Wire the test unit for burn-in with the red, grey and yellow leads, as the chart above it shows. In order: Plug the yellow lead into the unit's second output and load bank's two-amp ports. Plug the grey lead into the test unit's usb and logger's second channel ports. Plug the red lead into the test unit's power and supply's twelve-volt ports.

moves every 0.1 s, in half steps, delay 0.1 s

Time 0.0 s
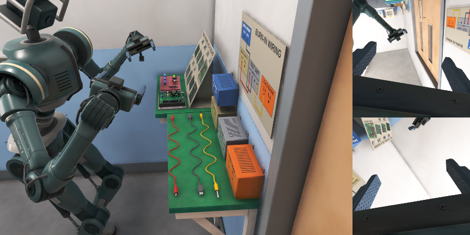C531 R459581448511508599407467513110e405634397 L458599566522506403593467518110e392648614

hold
R500494500 L500494500
R500482500e500482500 L500482500e500482500
R500464500e500464500 L500464500e500464500
R500452500e502452499 L500452500e501454502
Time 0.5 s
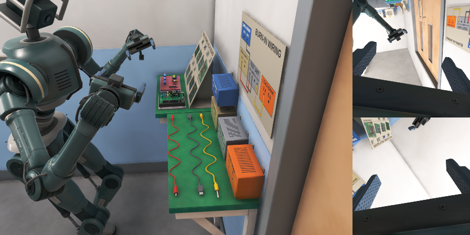C531 R459577448511508599407467513110e405630397 L458595566522506403593467518110e392644614

R500450500e504452499 L500450500e503454503
R500452500e502454499 L500452500e503456501
R500456500e500456500 L500454500e500456500
R500464500e496462501 L500464500e497460497
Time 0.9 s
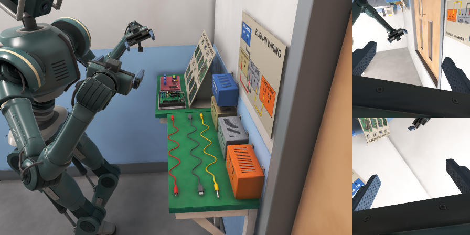C531 R459567448511508599407467513110e406620397 L458585566522506403593467518110e393635614

R500480500e493474503 L500480500e493472494
R500494500
hold
hold
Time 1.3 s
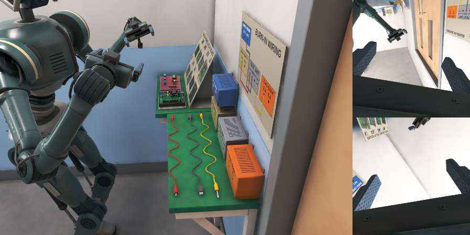C531 R459564448511508599407467513110e405617397 L458583566522506403593467519110e392631613

hold
L500498500
B502498501
B506493504
B512486508
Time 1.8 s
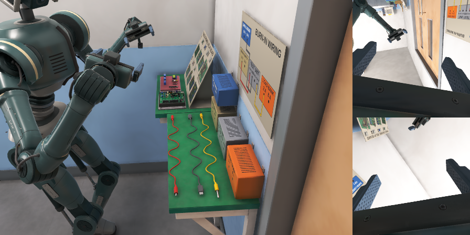C531 R460564448510508599407467512110e406617396 L458582566522506403593467519110e392631612

B517479513
B522473516
B526469518
B529466520
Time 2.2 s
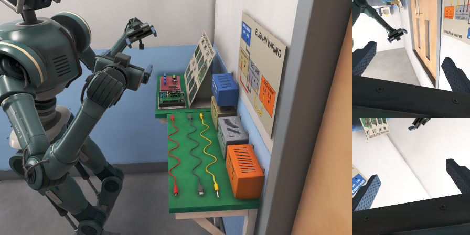C531 R469564442507508599406467509110e419617387 L463582559526506404592467522110e396631602

B529465521
B528466520
B526469519
B524473517
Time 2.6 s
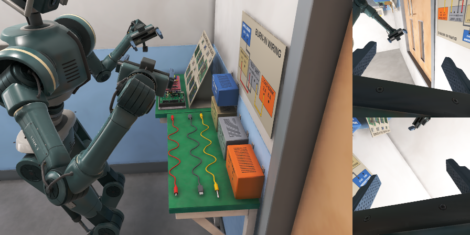C531 R483564432501508600406467503110e436617375 L470582549531506405590467528110e400631589

B519478514
B514484509
B507491505
hold
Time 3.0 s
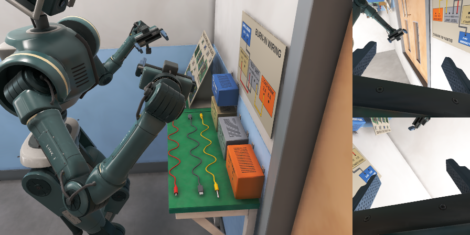C531 R493564427497508600406467500110e446617370 L476582544535506406589467531110e404631582

hold
hold
hold
hold
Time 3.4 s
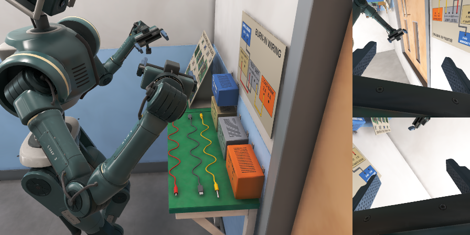C531 R492564428497508600406467500110e446617370 L475582544535506406589467531110e403631582

E506503
E526513
E548525
E560531
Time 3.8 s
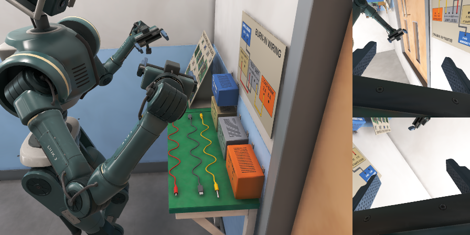C531 R493564427497508600406467500110e446617370 L475582544535506406589467531110e403631582

E550526
hold
hold
hold
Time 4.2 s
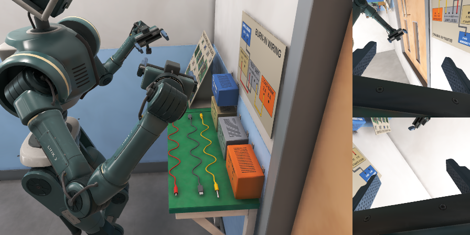C531 R493564427497508600406467500110e446617370 L475582544535506406589467531110e403631582

hold
hold
hold
R504518502488498498497 L508516496510500502497
R508540506476496497491 L516532491524498507491
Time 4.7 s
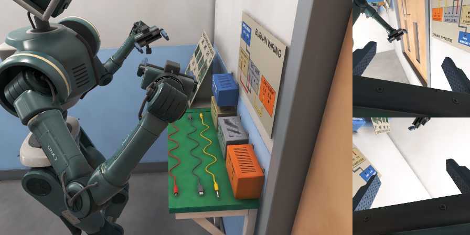C531 R493565428496511599406467500108e446616369 L476584544535509407589467530109e404631583

R514562509464492495500 L526550487536498511500
R518578511454492492493 L533560483544496514494
R520584509448490492500 L537566483547496516500
R520584507448490492494e513456478 L535566485549496516494
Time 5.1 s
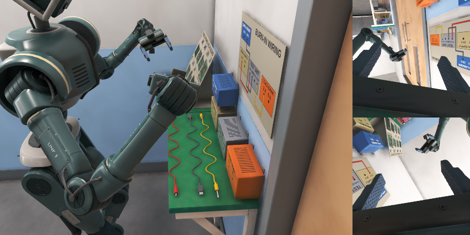C531 R496581430492540591404472504094e449611367 L482595540534539414592468522095e406622591

R520582507448492492500e509446470 L534564487550496514500
R520582505448492492494e513452480 L532564487550496514494
R522582505448492492500e520458493 L532564487549496516500
R522580505450490492494e522460499 L534562489549496516494
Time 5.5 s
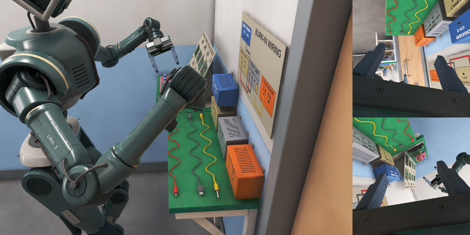C531 R500598431489571569402480506082e452601363 L489609537530570435595472514083e414610598

R522580503450490492500e526464505 L534560489550496514500
R520578503448492492494e530466511 L534558489548496514494
R520578503448492492500e531466515 L534560489548496514500
R522576503448490492494e533474523 L534558489550498514494
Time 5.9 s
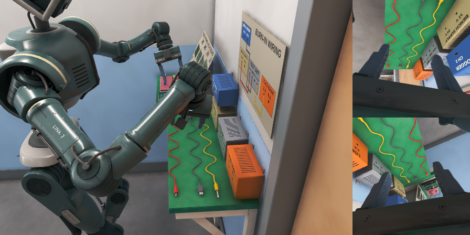C531 R505615431490592538401487505070e458594365 L497622535522591464598479508071e431608594

R524576501450490492500e537476531 L532558489550498514500e582490457
R524578501450490492494e539480537 L532556489550496514493e578476459
R524576501450492492500e540478544 L532556491550496514500e576468457
R524576501448492492493e540484552 L532556491550496514494e574468451
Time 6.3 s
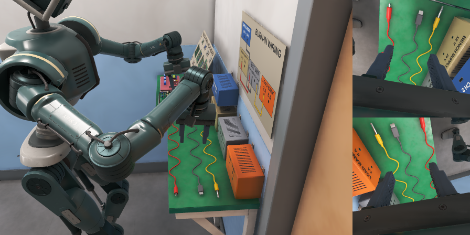C531 R510631431494600502400494501058e466589373 L504634533512599499599488504058e448604584

R526576499448492492500e542484560 L534558493550496514500e572468443
R530578497450490492494e540494567 L536560495548498514493e570470435
R538582491452492492500 L540568499548498512500e565468430
R544586488456494494497 L544572508544498508497e557472426
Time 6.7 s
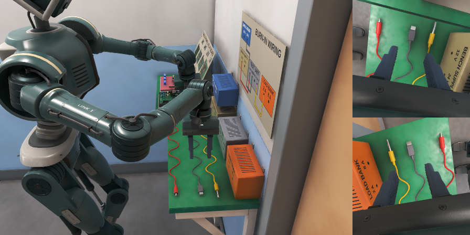C531 R516647430501594466400499496045e474588387 L512648533501594534600497504045e463597571

R547576484470496497500 L542568514532498501500e536488441
R541558483484498497500 L533556517518500497500
R524532489 L518534513
R508512498498500500500
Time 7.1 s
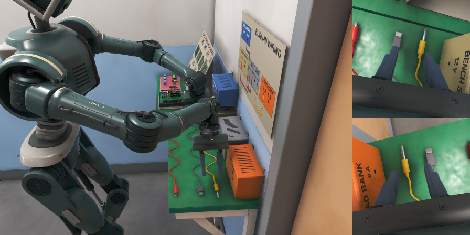C531 R524659427503587452400500494042e477593397 L519659536501587549600497504042e468597562

L500502500500500500500
hold
hold
R500512492 L506512510
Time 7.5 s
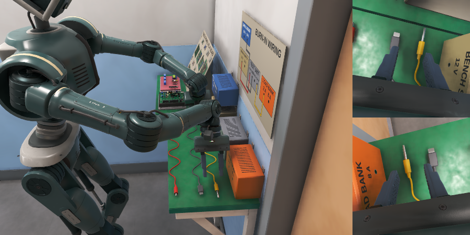C531 R525660427503587451400500494042e477593398 L519659536501587549600497504042e468597562

R501524484502502500500 L513522519
R501534480 L515532523
R503536484500502500500 L513534517
R500532492 L506532510
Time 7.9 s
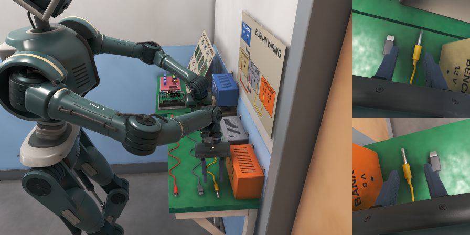C531 R525666424502588452400500495042e476595397 L521665540501587549600497505042e467598561

R500524500 L502524502
R500516500 L500516500
R500510500500500500489 L500510500498500500489
R500506500 L498506500498500502500
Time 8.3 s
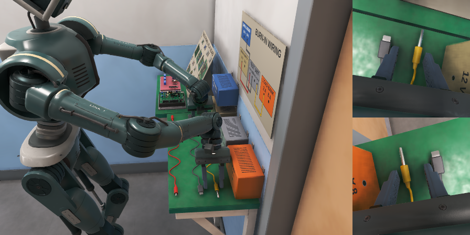C531 R525670424502587452400500495037e475597398 L521669540501587549600497504042e467600560

R500502500500500500483 L498504500500500504479
R500502500 L496504498500500504500
R500504500 L496506498500500504500
hold
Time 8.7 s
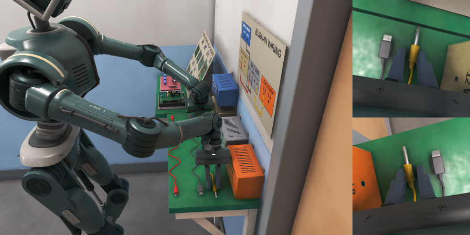C531 R525670424502587452400500496020e475597398 L521670540499588548600499504021e467600560

hold
hold
R500504500500500500480 L498504500500500500480
hold
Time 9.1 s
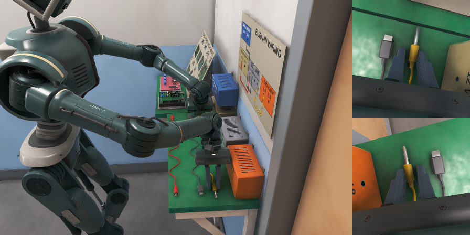C531 R525670424502587451400499496016e475597398 L520670540498588548600500505016e467600559

L502504502500500500500
hold
hold
hold
R500498500502498498500 L504496502
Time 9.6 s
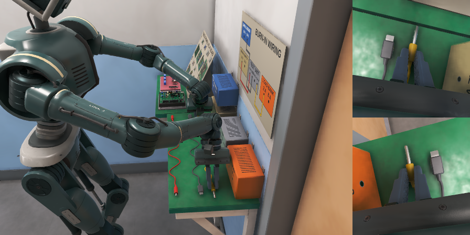C531 R524670424502587451400499496011e475597399 L520670540497587548600500505011e467600559

R498490500 L502488502
R494468500502494498500 L496466502498504498500
R486446499502488498500 L488444498498510498500
R472424499502476496500 L474424489498524496500
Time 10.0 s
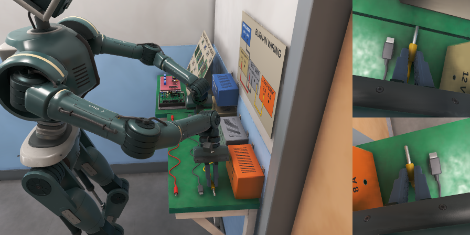C531 R523664424506588453400501490011e475594393 L520663540500588547600499501011e467597564

R460416501504466496500 L459418476496536496500
R454426500504458494500 L451430460494544496500
R452446500506454494500 L452450446494548494500
R454464500506452494500 L454466438494550494500
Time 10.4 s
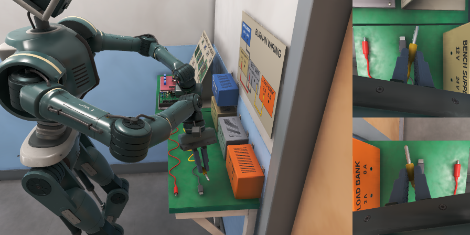C531 R514649424522589460407506463011e470586379 L511649532518589542596494471011e463591573

R460474501506450494500 L460472435494548494500
R474486503506450494500 L473484429494548494500
R486496503506452494500 L487496423492550494500
R498508506506452492500 L499508420492550494500
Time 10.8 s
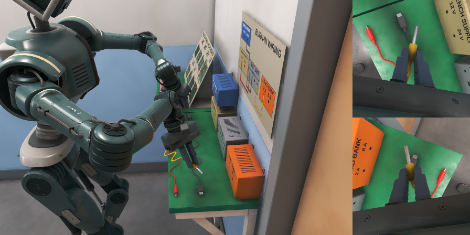C531 R508646424537589476427512433011e463583368 L505645517535589528579488440011e464590573

R508516506506452492500 L507514418494550494500
R516522507506452494500 L515522416494550494500e511518472
R520526507506452494500 L519526415492550494500
R520528507506450492500 L521530413492550494500
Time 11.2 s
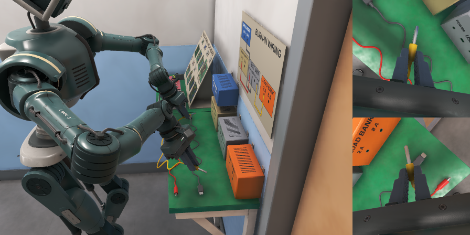C531 R510650426547588495455519413011e457583361 L507649500546588509552481417011e466593568

R520528507506450492500 L521528413492550492500
R520530505506452492500 L521530413492550492500
R522528507508454494500 L521528417494548494500
R518524507506460494500 L517524431494540496500
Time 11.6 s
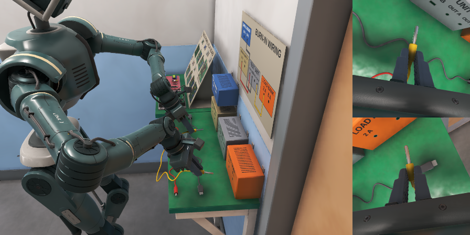C531 R514656428549585517489525404011e452584357 L512656482550586487518475405011e469595561

R512516504504470496500 L512516446494530496500
R504508504502482498500 L507510472496518498500
R502502502 L502504490
hold
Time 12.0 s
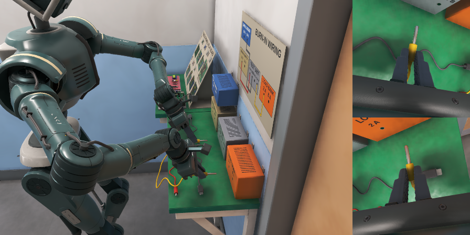C531 R516658428548584526504527404011e451584356 L514658474549584477503472404011e470596558

hold
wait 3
R498500502
hold
hold
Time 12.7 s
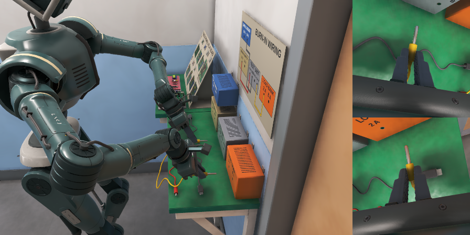C531 R516658428548584526503527404011e451584356 L514658475549584477504472404011e469596558

hold
R503504520 L511502482
R511508540 L521506463500498500500
R526512551498498500500 L536510455
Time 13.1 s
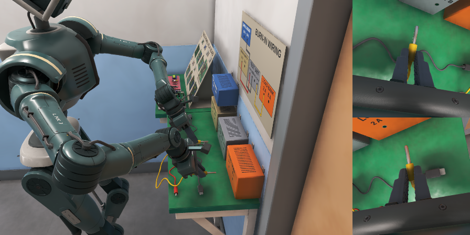C531 R516659433548584526504527404011e453586359 L516658471549584478504472404011e471597554

R536512545e544510544 L544512460
R537510531e535504535 L543510474
R531506515e521502523 L534508487500500500500
R522504507e512500512 L522504497
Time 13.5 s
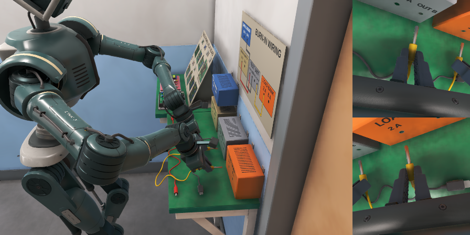C531 R524661439547584525504526404011e461587366 L524661465549584478505472404011e473597545

R514502503 L514502499
R506502502
hold
R500500500
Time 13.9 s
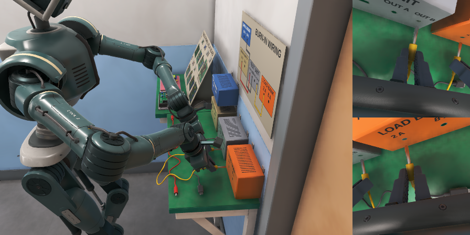C531 R526662440547584525504526404011e462587367 L526661465549584478505472404011e473597545

hold
hold
hold
R500500498
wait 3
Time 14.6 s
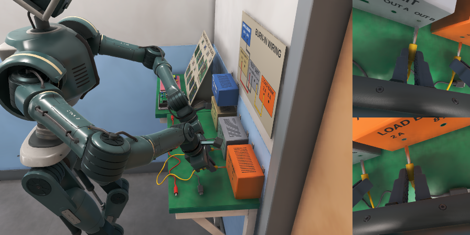C531 R526662440547584525504526404011e462587367 L526661465549584478505472404011e473597545

R506500500 L506500500
R512500500 L510502500
R514500503 L514500501
R514498503 L514500501
R514498501 L514498501
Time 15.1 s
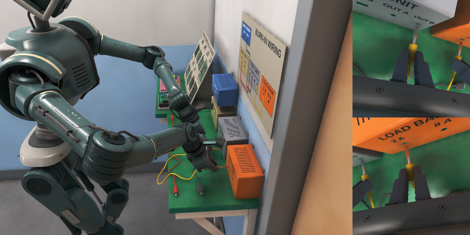C531 R528662440547584525504526404011e463587368 L528661465549584478505472404011e473597544

R514500501 L514500501
R512502500 L518502501
R512500500 L512502500
R508500500
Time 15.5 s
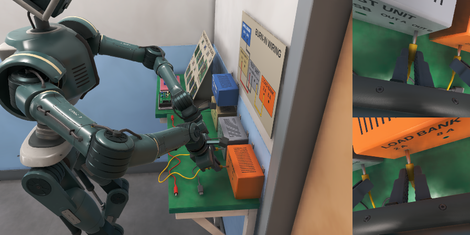C531 R530662440548584525504526404011e464587370 L531661465549584478505472404011e473597543

hold
hold
R514500501 L518500501
R528500501502500502500 L530500501500500502500
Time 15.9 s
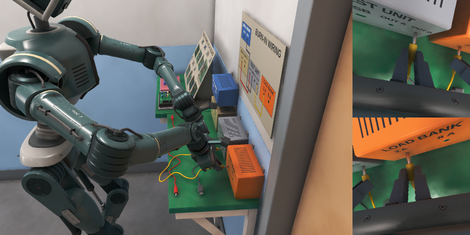C531 R531662440547584525504526404011e464587370 L531661465549584478505472404011e473597542

R536498501 L538500501
R538498501 L542500504
R540500501500498494500 L542502502500498496500
R534502501 L534502501500496494500
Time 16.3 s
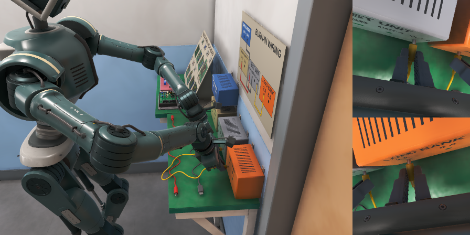C531 R535662440545586526504527404011e466586373 L535661465547586478505472404012e474596540

R528500503500502494500 L528502501500500492500
R526500503500508496500 L526502503498504492500
R524498503 L526500503498504494500
R524496501502502498500 L526498503500502496500
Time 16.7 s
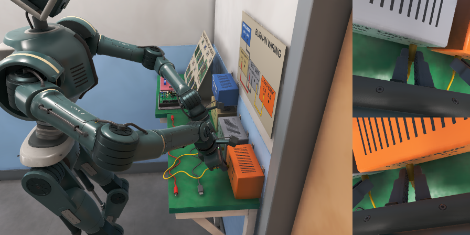C531 R536662440545586524503526403011e467586374 L536661465547585477504472404011e474596540

R524496501502498496500 L526498503500496498500
R526496499502494494500 L526498501500492498500
R526496499502496492500
hold
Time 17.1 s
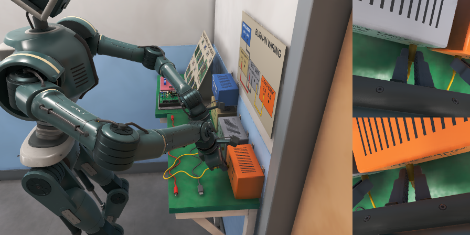C531 R536662440543586526505526404011e467586373 L536661465545587479506473404011e474596539

hold
R526498501502502492500 L526500503498498492500
R524500503502504490500 L522502503498500488500
R512500502 L512502500
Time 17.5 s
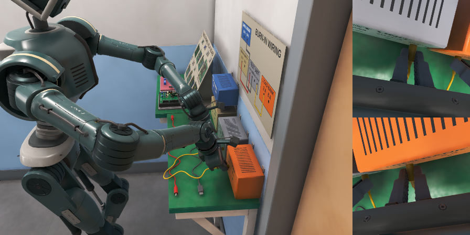C531 R536662440544586526505526404011e467586373 L536661465547586478506472404011e474596539

R500500500500504492500 L500502500
R498500500 L498502500
hold
hold
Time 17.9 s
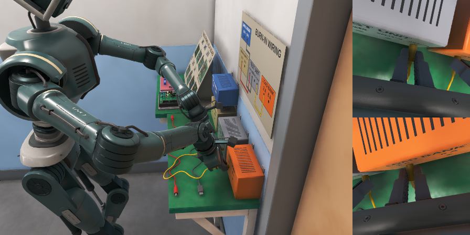C531 R536662440547585525504526404011e466587372 L536661465549584478505472404011e474596541

R500500502500500498512 L498502500500500498512
hold
hold
hold
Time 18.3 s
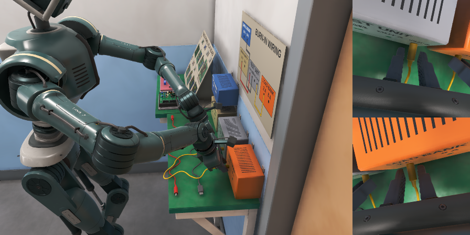C531 R535662440547584525505526404023e466587372 L535661465549584478505472404023e474597541

hold
L502498502
hold
R496494498500502500500 L496494500500498500500
R488486498500506500500 L488486500500496500500
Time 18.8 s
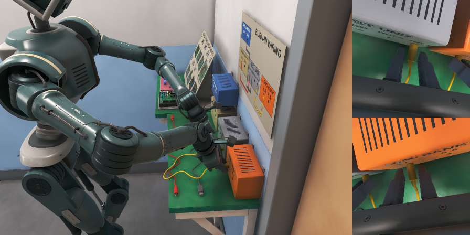C531 R535662440547584525504526404023e465587372 L535661465550584478505472404023e474596541

R472470497498512502500 L470468503502490502500
R458458494498518502500 L455456514504482504503
R458462488496532504500 L450464554504468504500
R467480481494546506500 L456482600506456504500
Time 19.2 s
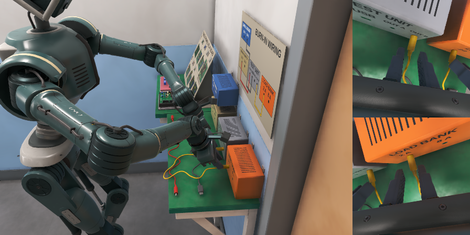C531 R529655439549585519494525403023e463584368 L528654467550585484515474405026e474593546

R477494481494552508500e515496519 L465502631506454506500
R481504479494554508503 L473512637506454508504
R483508477492554508500 L475518635508452508500
R483510477492554508500 L475518627508450508500
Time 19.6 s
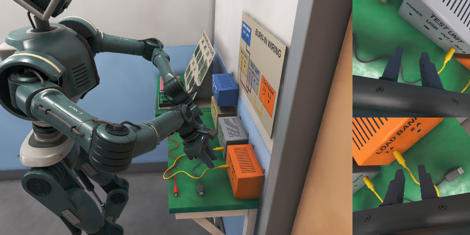C531 R524654435548588496457519412026e467585373 L521654494548588504546479414030e469593562

R485510479494554508500 L478516611508448508500
R485512479494554508500 L483514593508446508500
R483514477494554508500 L485512578510444508500
R483512477492552508503 L486510566510446508500
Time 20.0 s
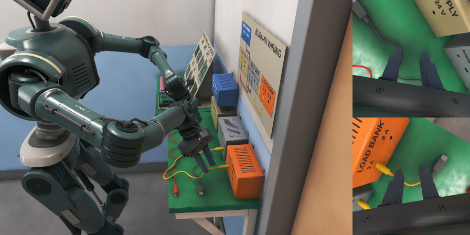C531 R521656430537589475426512434026e470587379 L517657516537589525576487437030e466594568

R483510479492552508500 L484506557508446508500
R481510481494554508500 L484506553508446508500
R481512481494554508500 L484506551508446508500
R483512483494550508500 L484506547508448508500
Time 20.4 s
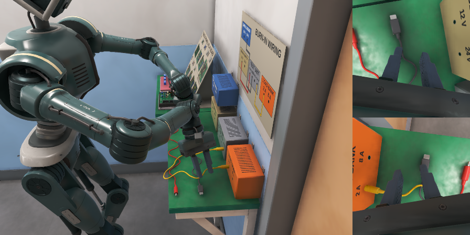C531 R517658426519589459406505467029e472590385 L513659528518589542595495471030e466595567

R485508485494542506500 L486504542508456506500
R488506490494532504500 L491504532506468504500
R492504496498518502500 L495502518502482502500
hold
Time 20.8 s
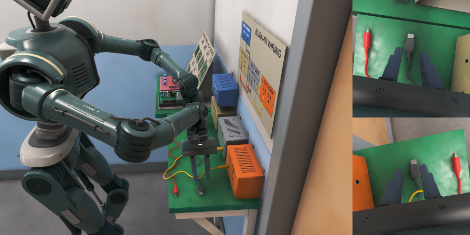C531 R514660423503588452400500494029e473592388 L511660536501588548600500499030e465596567

hold
hold
R502514498 L500512508
R500528498 L499526516502498500500
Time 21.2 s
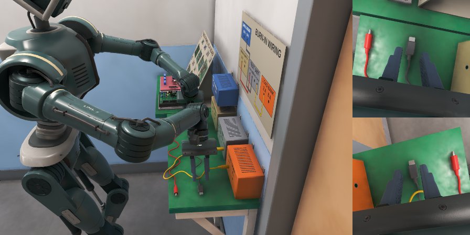C531 R514660423503588452400501495029e473593388 L511660536500588548600500500030e465596567

R498538498498498502500 L499536520
R500536500 L501538516500498500500
R500530500 L502532510
R500522500 L500524502
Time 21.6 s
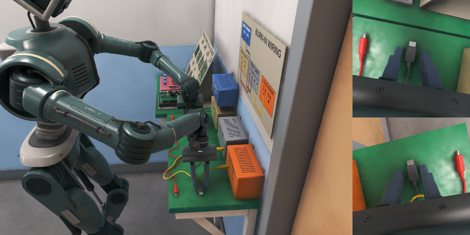C531 R514667423502587451400500495029e473596390 L511667540499587549600500502030e464599567

R500516500 L500516498
R500512500 L500510500
L500504500
hold
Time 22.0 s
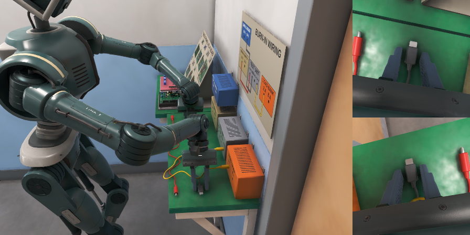C531 R514670423502587451400500494029e473597391 L511670540499587549600500502030e464600567

R500504500500500500471 L500504500500500500470
hold
hold
hold
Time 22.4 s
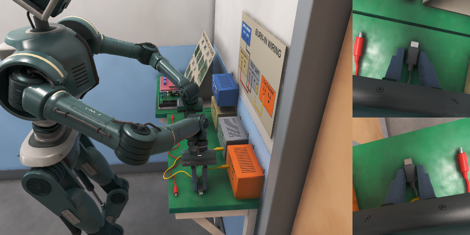C531 R513670423502587451400499494016e473597391 L510670540499587549600500502017e464600566

hold
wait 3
R502498498 L502498502
R500488500500498498500 L500488502500502500500
R494464500500492498500 L494468502500506500500
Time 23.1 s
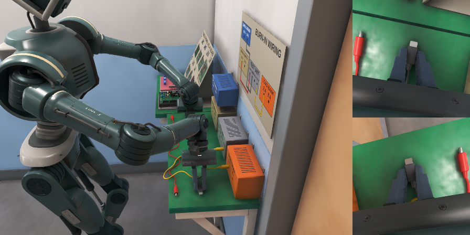C531 R514670423502587451400500494016e473597390 L510670540499587549600500502016e464600567

R482440499500488500500 L484446499500512500500e491482528
R464420501500480500500 L470424501500522500500
R444410502500472500500e492444452 L460410503500532500500e484450551
R418424503500464500500e488440450 L450420506502540500500e480440555
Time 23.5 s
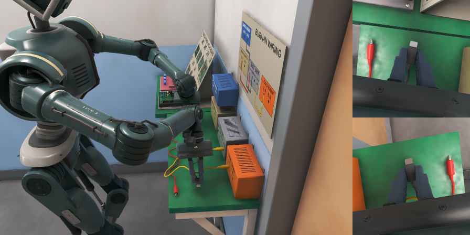C531 R509657423509587452402501483016e472588382 L506657540506588548599500489016e461593575

R398448506498460502500e489440460 L448442508502544502500e474450553
R397468518498456502500e495456480 L458458506500548502500
R413478535498452502500e508460504 L474464501500548502500
R444492558498450502500e525472537 L494468496500548500500
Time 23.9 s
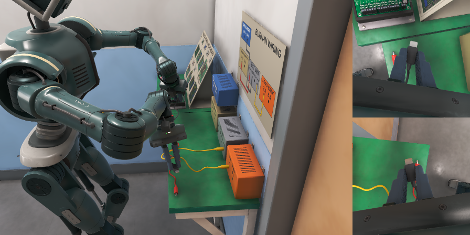C531 R489646425523587457411501454016e471578377 L497645541521587544590500457016e455584585

R475502577498448502500 L510472490502548500500
R503510588500448502500 L526474487502550502500
R523512591500448500500 L535474483500550502500
R545518588500448500500 L539476481500548500500
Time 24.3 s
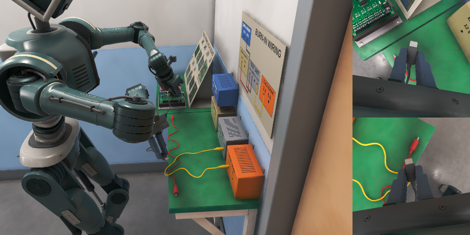C531 R485646441536587467434499425016e477577390 L500639539535587534569500428016e453580589

R563520582500448500500 L543478480500548500500
R581522577500448500500 L545478480500548500500
R591524573500448500500 L545476480500550500500
R595524574500448500500 L543476480500550500500
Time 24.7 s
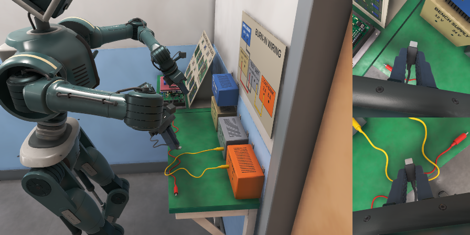C531 R499651458546587482467498406016e480577399 L508634534545587520541500409016e451577591

R593524571502450500500 L543478480500548500500
R580522559502458500500 L535482483500540500500
R560516542502468500500 L524486487500530500500
R533508523500482498500 L514492493500518500500
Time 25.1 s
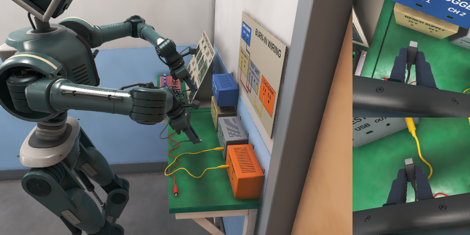C531 R516656472548587498499498400016e481578405 L517629531549587505510500400016e451575591

hold
R500500502500498500500
hold
hold
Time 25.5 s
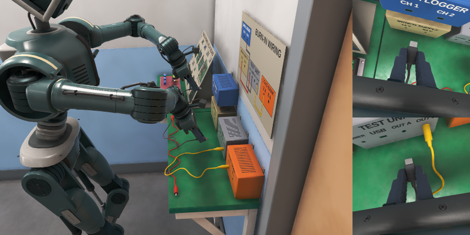C531 R519656474549587501505498400016e481578405 L518629530549587502504500400016e450575591

hold
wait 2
R507508518 L507506480
R515516537 L515514463
R528522545 L530518453500500502500
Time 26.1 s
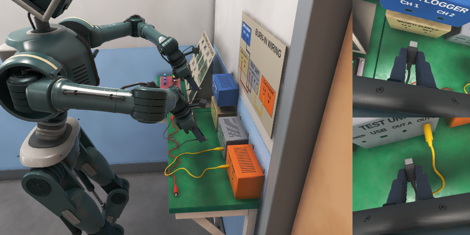C531 R520657476549587501505498400016e482579409 L519629527549587502505500400016e454576589

R539522539 L540518457
R539516525 L541514471498500500500
R532510513502500500500 L534510487
R522504505 L522504497
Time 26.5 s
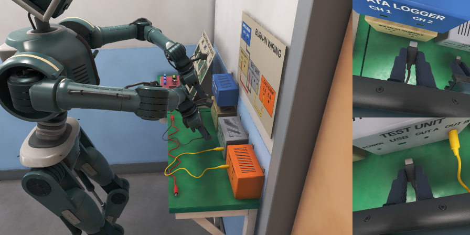C531 R527661483549587501504498400016e482583417 L526633521548588502505499400016e460577582

R512502502 L512502496
R506500502 L506502498
L502500500
R500500500
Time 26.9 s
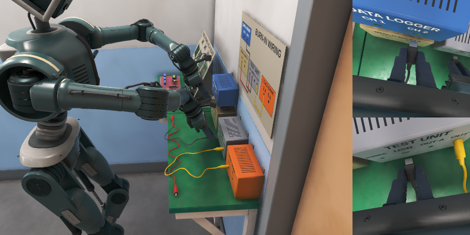C531 R530662484549587501504499400016e482583418 L529634520549587501505499400016e461578581

hold
L502500500
R506500500 L506500500
R510500500 L512500500
R514500503 L514500501
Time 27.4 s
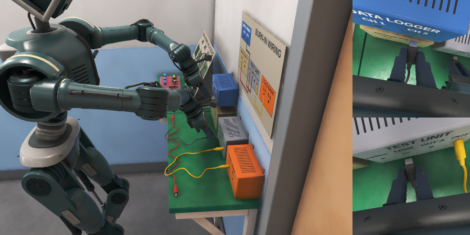C531 R530662484549587501504499400016e481583418 L530633520548587501505499400016e461578580

R514500503 L514500501
R512500500 L514500501
R512500498 L512500500
R516504499 L514502501
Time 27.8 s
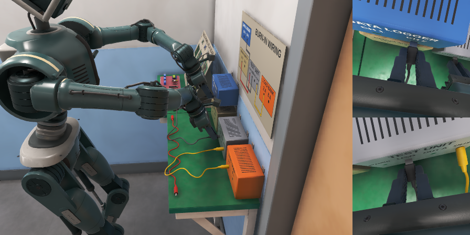C531 R532661484549587501504499400016e481584419 L532633520548588501505499400016e462578579

R518504499 L516502501
hold
hold
hold
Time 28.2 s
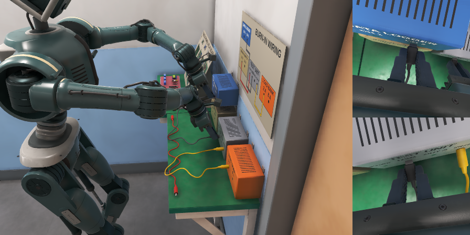C531 R533661484548588501504499400016e481584420 L533633520548588502505499400016e462578578

R524506499 L518506503
R530508499 L524506503
R530510499 L526508503
R532510499500500496500 L522508501
hold
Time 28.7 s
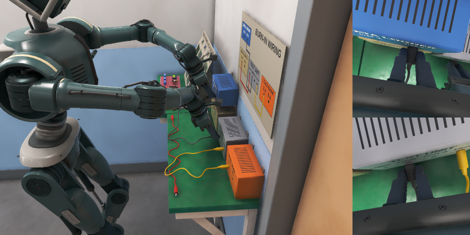C531 R534661484548588501504499400016e481584421 L534633520548588501505499400016e463578577

hold
hold
hold
hold
R518508499 L516506503
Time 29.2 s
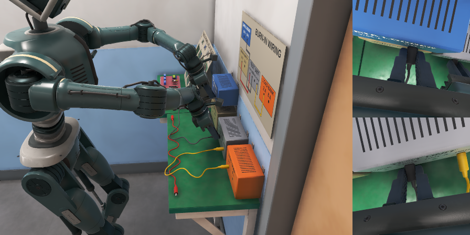C531 R534661485548588500504498400016e481584421 L534633520548588501505499400016e463578577

R512506498 L512504502
R504504498 L504502502
R498502498 L498500502
R498500498
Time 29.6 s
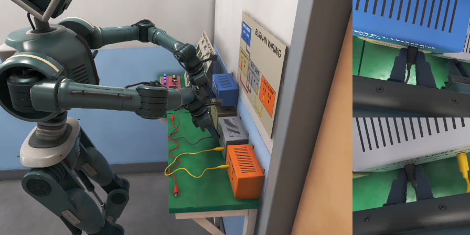C531 R534661484549587501505499400016e482584420 L534633520548587501505499400016e463578578

R498500498
L498498502
hold
R498500498500502500511 L498500502500498500511
hold
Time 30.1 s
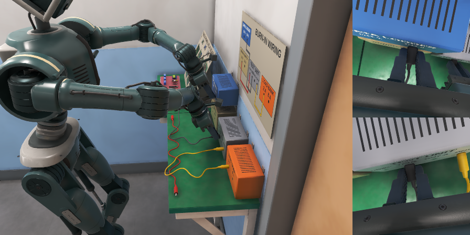C531 R534661484549587501504499400020e481584419 L534633520549587501505499400018e462578579

hold
hold
L500500498
hold
L500498500
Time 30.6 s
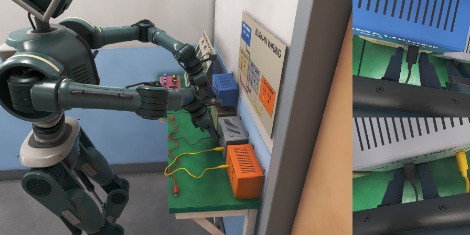C531 R534661484549587501504499400027e481584419 L534633520549587501506499400027e462578579

R496496500 L496494500
R488488500500504500500 L488488500500496500500
R472470497500510500500 L472470501500488500500
R456458490500520500500 L454456506500480500500
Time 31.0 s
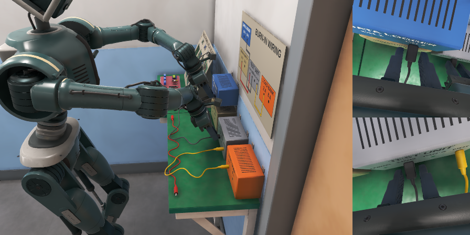C531 R532660484549587500502499400027e482582418 L532632520548587502508499400027e462576579

R449462468500534500500 L433460518500466500500
R448478444500546500500 L419478531500454500500
R453492428500552500500 L416496541502448500500
R455502422500554502500 L416510545502446500500
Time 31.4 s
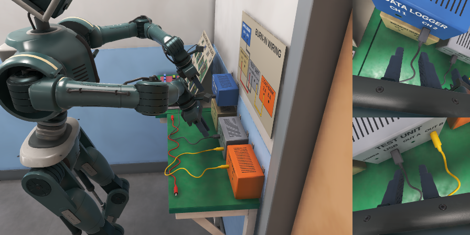C531 R522653476548587488476499403027e482578413 L518625525546587515533499406027e459574583

R457508418500554502500 L418518547500444500500
R459512418500554500500 L420522545500444500500
R459512420500554500500 L427526539500446502500
R461512421500554500500 L435534534500446502500
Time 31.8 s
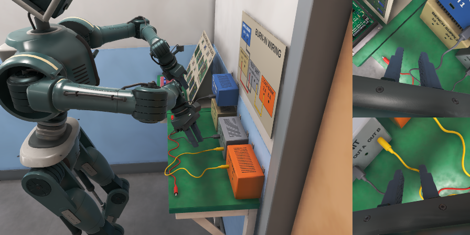C531 R513654459540587471441500419027e481580405 L501628534537587532567499426027e456577587

R461512421500554500500 L449544526500446500500e502514496
R459514420500554502500 L459554519500446500500e513502484
R459512420500554502500 L476566507500446500500e525496473
R459512422500554500500 L488576498500446500500e533504461
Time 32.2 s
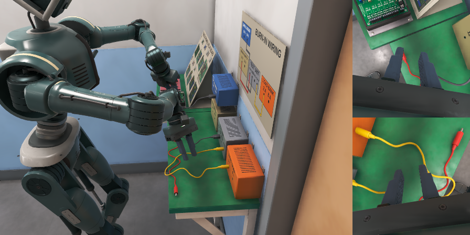C531 R505657442525587458414500448027e478582395 L490638539521587544590500457027e458578584

R459512422500554500500 L496580492500446500500e532522459
R459512424500552500500 L498580490500448500500
R464510437500544500500 L498568492500456500500
R474508455500534500500 L500552494498468500500
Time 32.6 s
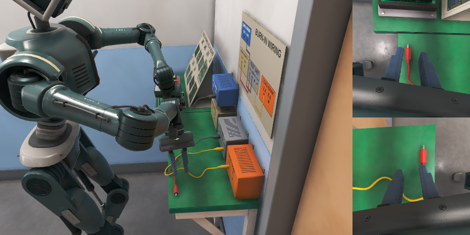C531 R496659426508587452401500484027e473585384 L490655537503587549600500494027e463585576

R487504476500518500500 L500528496498482500500
L500510498
R500500500500500500500
hold
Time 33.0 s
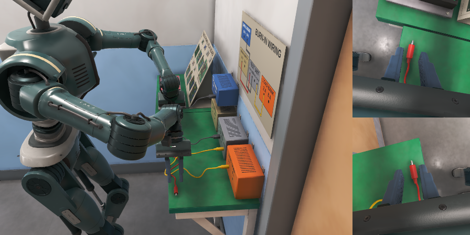C531 R493660422503587451400500495027e472585381 L490660536497587549600500506027e463588575

R500500500
hold
R500508500 L500506504
R500522498 L502520508
R500532498 L502532512
R500536498 L502536510
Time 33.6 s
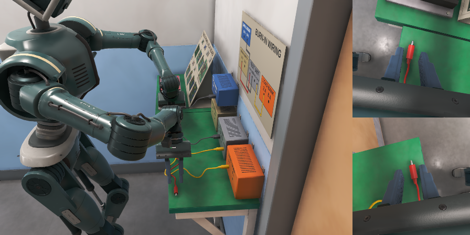C531 R493663422503587451400500495027e472587382 L490662538497587549600500505027e463589575

R500534500 L500534508
R500528500 L500528502
R500520500 L500520500
R500512500 L500514498
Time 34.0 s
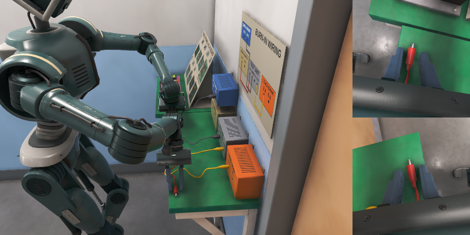C531 R493669422503587451400500495027e472590383 L490669539497587549600500506027e463592574

R500508500 L500508500
hold
hold
R500504500502500500473 L500504500500500500473
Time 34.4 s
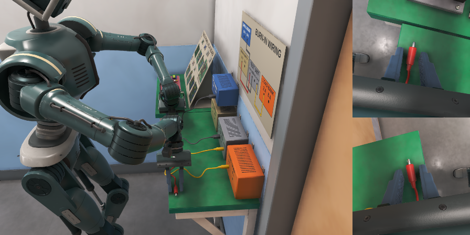C531 R493670422503587451400500495027e472590383 L490670539497587549600500505027e463592574

hold
R502504500500500500500
hold
hold
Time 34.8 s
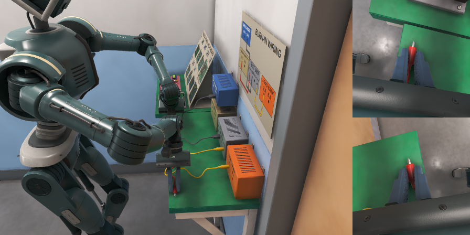C531 R493670422502587451400499495011e472591383 L489670539497587549600501505012e463592574

hold
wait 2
R500500500500498498500 L504498502498502498500
R496492500500494498500 L506488502498506498500
R482472505500486500500 L504468504498510498500
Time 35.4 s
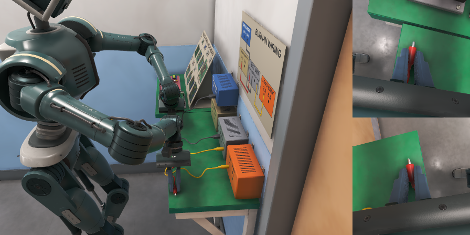C531 R493670422503587451400500493011e472590383 L490669539499588548600500504011e462591575

R471456515500476500500 L502448506500516498500
R473458537500464500500 L508432510498526498500
R480468557500454500500 L514428511498536498500
R485476572500448500500 L524446509496544498500
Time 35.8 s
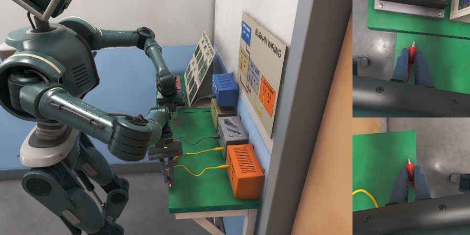C531 R487661429515587454405500469011e473586384 L492656541509588546599498486011e460584581

R487480576498446502500 L530472505496548496500
R491484576498446502500 L532490501496548496500
R495486574500446500500 L534496499498548496500
R498488568500448500500 L534502497496548496500
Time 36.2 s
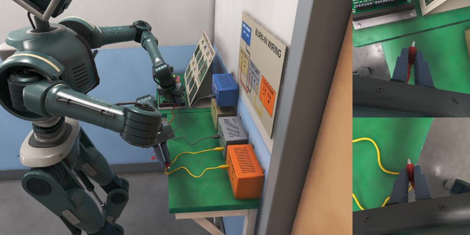C531 R485658444531587462424499435011e478584395 L498652541526589538588494453011e456579586

R502490564500448500500 L534504497496548496500
R506490560500446500500 L534506497496548496500
R510492558500446500500 L534506495496548496500
R520494561500448500500 L534508497496548496500
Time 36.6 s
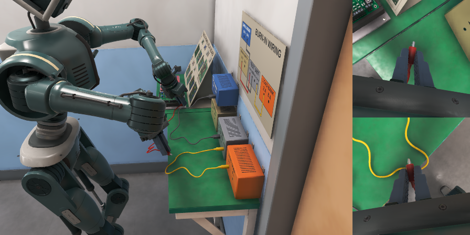C531 R486656457543587477455499411011e480581402 L505653541540589523566490425011e452578590

R534496565500448500500 L534508497496548496500
R561498572500452500500 L532508495494548496500
R587500575500458500500 L530506495494548496500
R603502574502466500500 L530508495496548496500e486490511
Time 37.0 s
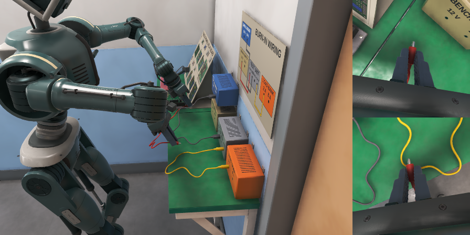C531 R498656472548587492487498401011e481578408 L512655540548587504536485408011e447577594

R608502568502474500500 L530508495496548496500
R594502555502480500500 L526504495496540498500
R569502541500486500500 L518504499498530498500
R537500521500492500500 L510502498500516498500
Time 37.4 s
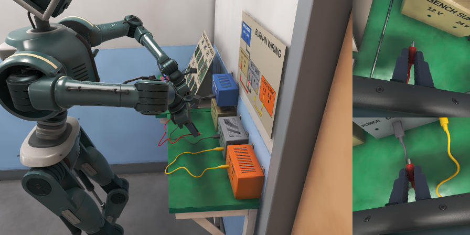C531 R517656484549587500503499400011e482578415 L518656539550586488508482402011e445576595

hold
hold
hold
R505510518 L508510488
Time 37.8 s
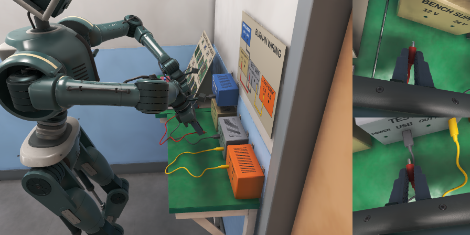C531 R519656485549587501505499400011e482578416 L518656539550586487505482402011e445576595

R513520534 L521518479498502500500
R527524541 L535520479
R537522533 L540516487
R537516523 L536512493
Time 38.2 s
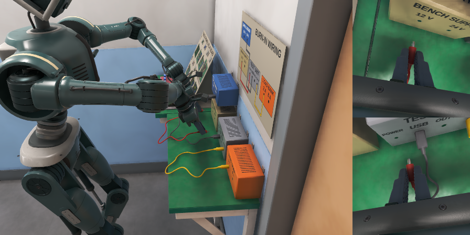C531 R524660492548588501504498400011e481582425 L524660535550586486505481402011e451578591

R532510511 L528506497
R522504505 L520502499
R512502502 L512502498
hold
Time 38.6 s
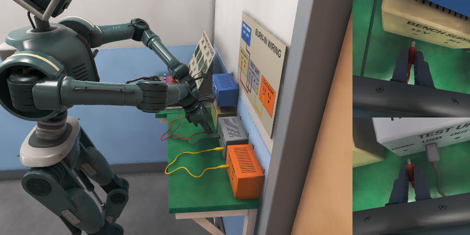C531 R529662494549587501504499400011e481584428 L529661535550586486505481402011e454578588

R502500500
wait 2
R506500500 L508500502
R512498502 L514500503
R516498503 L516500501
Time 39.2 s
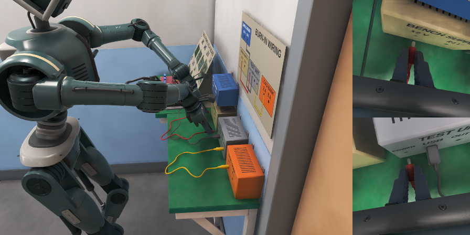C531 R530662494549587501504499400011e481584428 L530661535550586486505481402011e455578587

R514500501 L514500499
R514500499 L514500501
R512502498 L516502501
R516504501 L516504501
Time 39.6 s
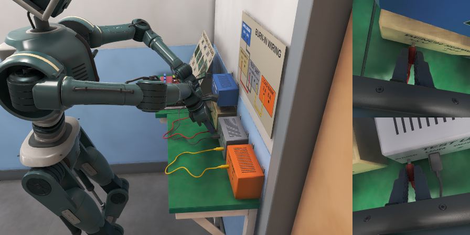C531 R532661494549587501505499400011e480584429 L533660535550586486505481402011e456579586

R516504501 L518504501
R514504501500500500500
R514504499
hold
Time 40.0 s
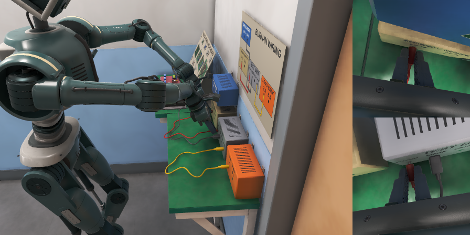C531 R533661494548588501504498400011e480585430 L534660535549586486505481402011e457579585

hold
R520506499 L518506501
R526508499 L524508501
R526510499 L526510501
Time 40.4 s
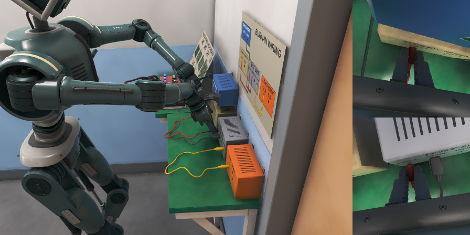C531 R534661495548588501504498400011e480585431 L534660535549586486505481402011e457579585

R524510501 L528510501500500498500
R524510501
hold
hold
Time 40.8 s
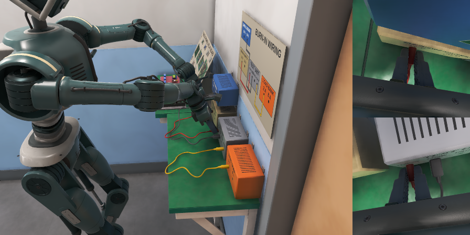C531 R534661495548588500504498400011e480585431 L534660535548587486505481402011e457579584

R518508499 L520508501
R512506498 L512506500
R504504498 L504504500
R498502498 L498502500
hold
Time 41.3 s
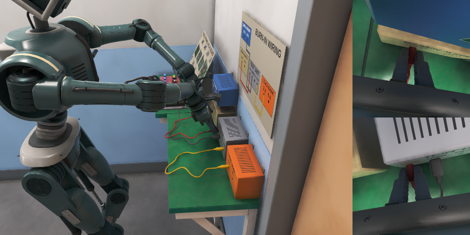C531 R534661494548588501505499400011e480584430 L534660535549586486505481402011e456579586

R498500498
hold
hold
R498502498500502500512 L498502500500500500512
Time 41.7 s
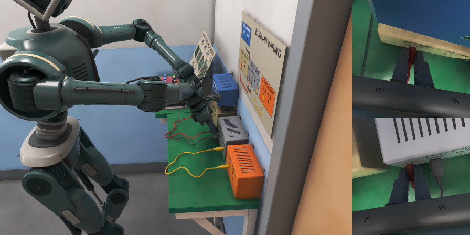C531 R534661494549587501505499400011e480584430 L534660535550586486504481402011e456579586

hold
R498500500
hold
hold
R502500500 L502500500e504494496
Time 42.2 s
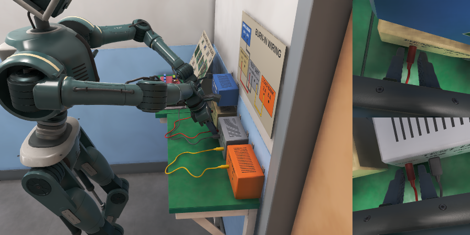C531 R534662494549587501504499400023e480584430 L534661535550586486504481402023e456579586

R500498500 L500498500
R494494500 L496494500
R482482499 L488488502502500500500
R470468499 L480478501
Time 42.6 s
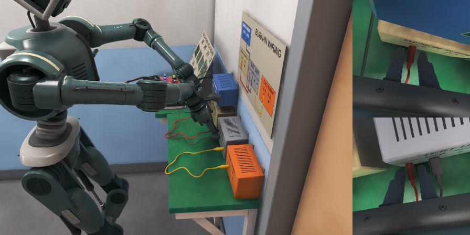C531 R533661494549587501504499400023e481583429 L533660535549586486505481402023e456577586

R456454488500500500506 L468466499502500500503
R443442466 L456454496504500500500
R436438442500500502513 L444444490506500500511
R437442424 L437442482508500500500
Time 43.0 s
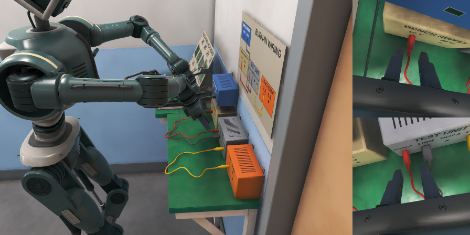C531 R523650490549587501504499400034e482574418 L525652535549586488504484401031e451573591

R441448414500500500510 L433444476510500500511
R443452410 L431446473512500500500
R443454406500500500511 L429448471514500501514e498472500
R445454406500502502500 L429448471514500501500e504468494
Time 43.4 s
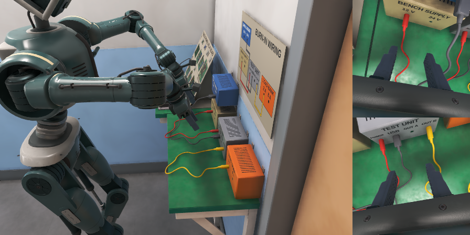C531 R511639472549587502504500400052e479565397 L511640530549587494504491400050e448568593

R451458416500502502507 L437454474512502502509
R460466433 L451462478510502502500
R472480455 L466478487
R489492478 L486490493504500500500
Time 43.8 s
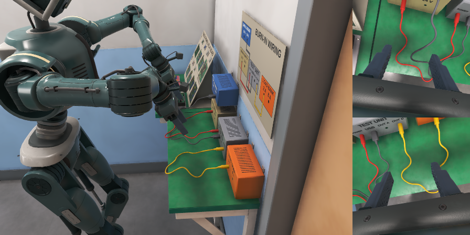C531 R501631456549587502504500400064e473560382 L499631524549587501503499400064e449563592

hold
R500500500500500500500
R500500500 L500500500
R500500500
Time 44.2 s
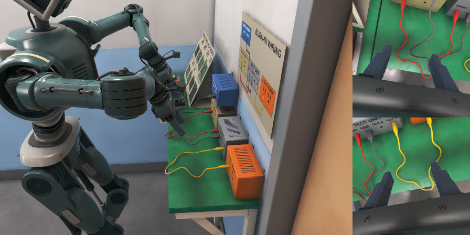C531 R500630455548587502504500400064e472560382 L498631524549587502503501400064e450563591

hold
hold
hold
hold
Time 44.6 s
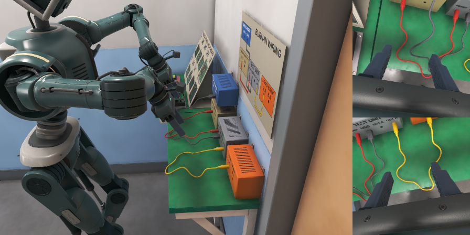C531 R500631455548587502504500400064e472560382 L498630524548587502503500400064e450563591

hold
hold
hold
hold
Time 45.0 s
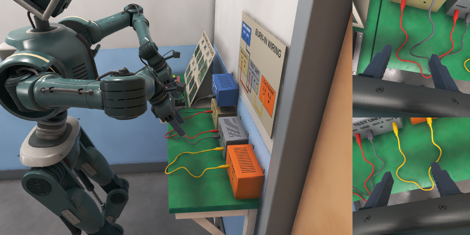C531 R500631455548587502504500400064e472560382 L498630524548587502503500400064e450563591

done
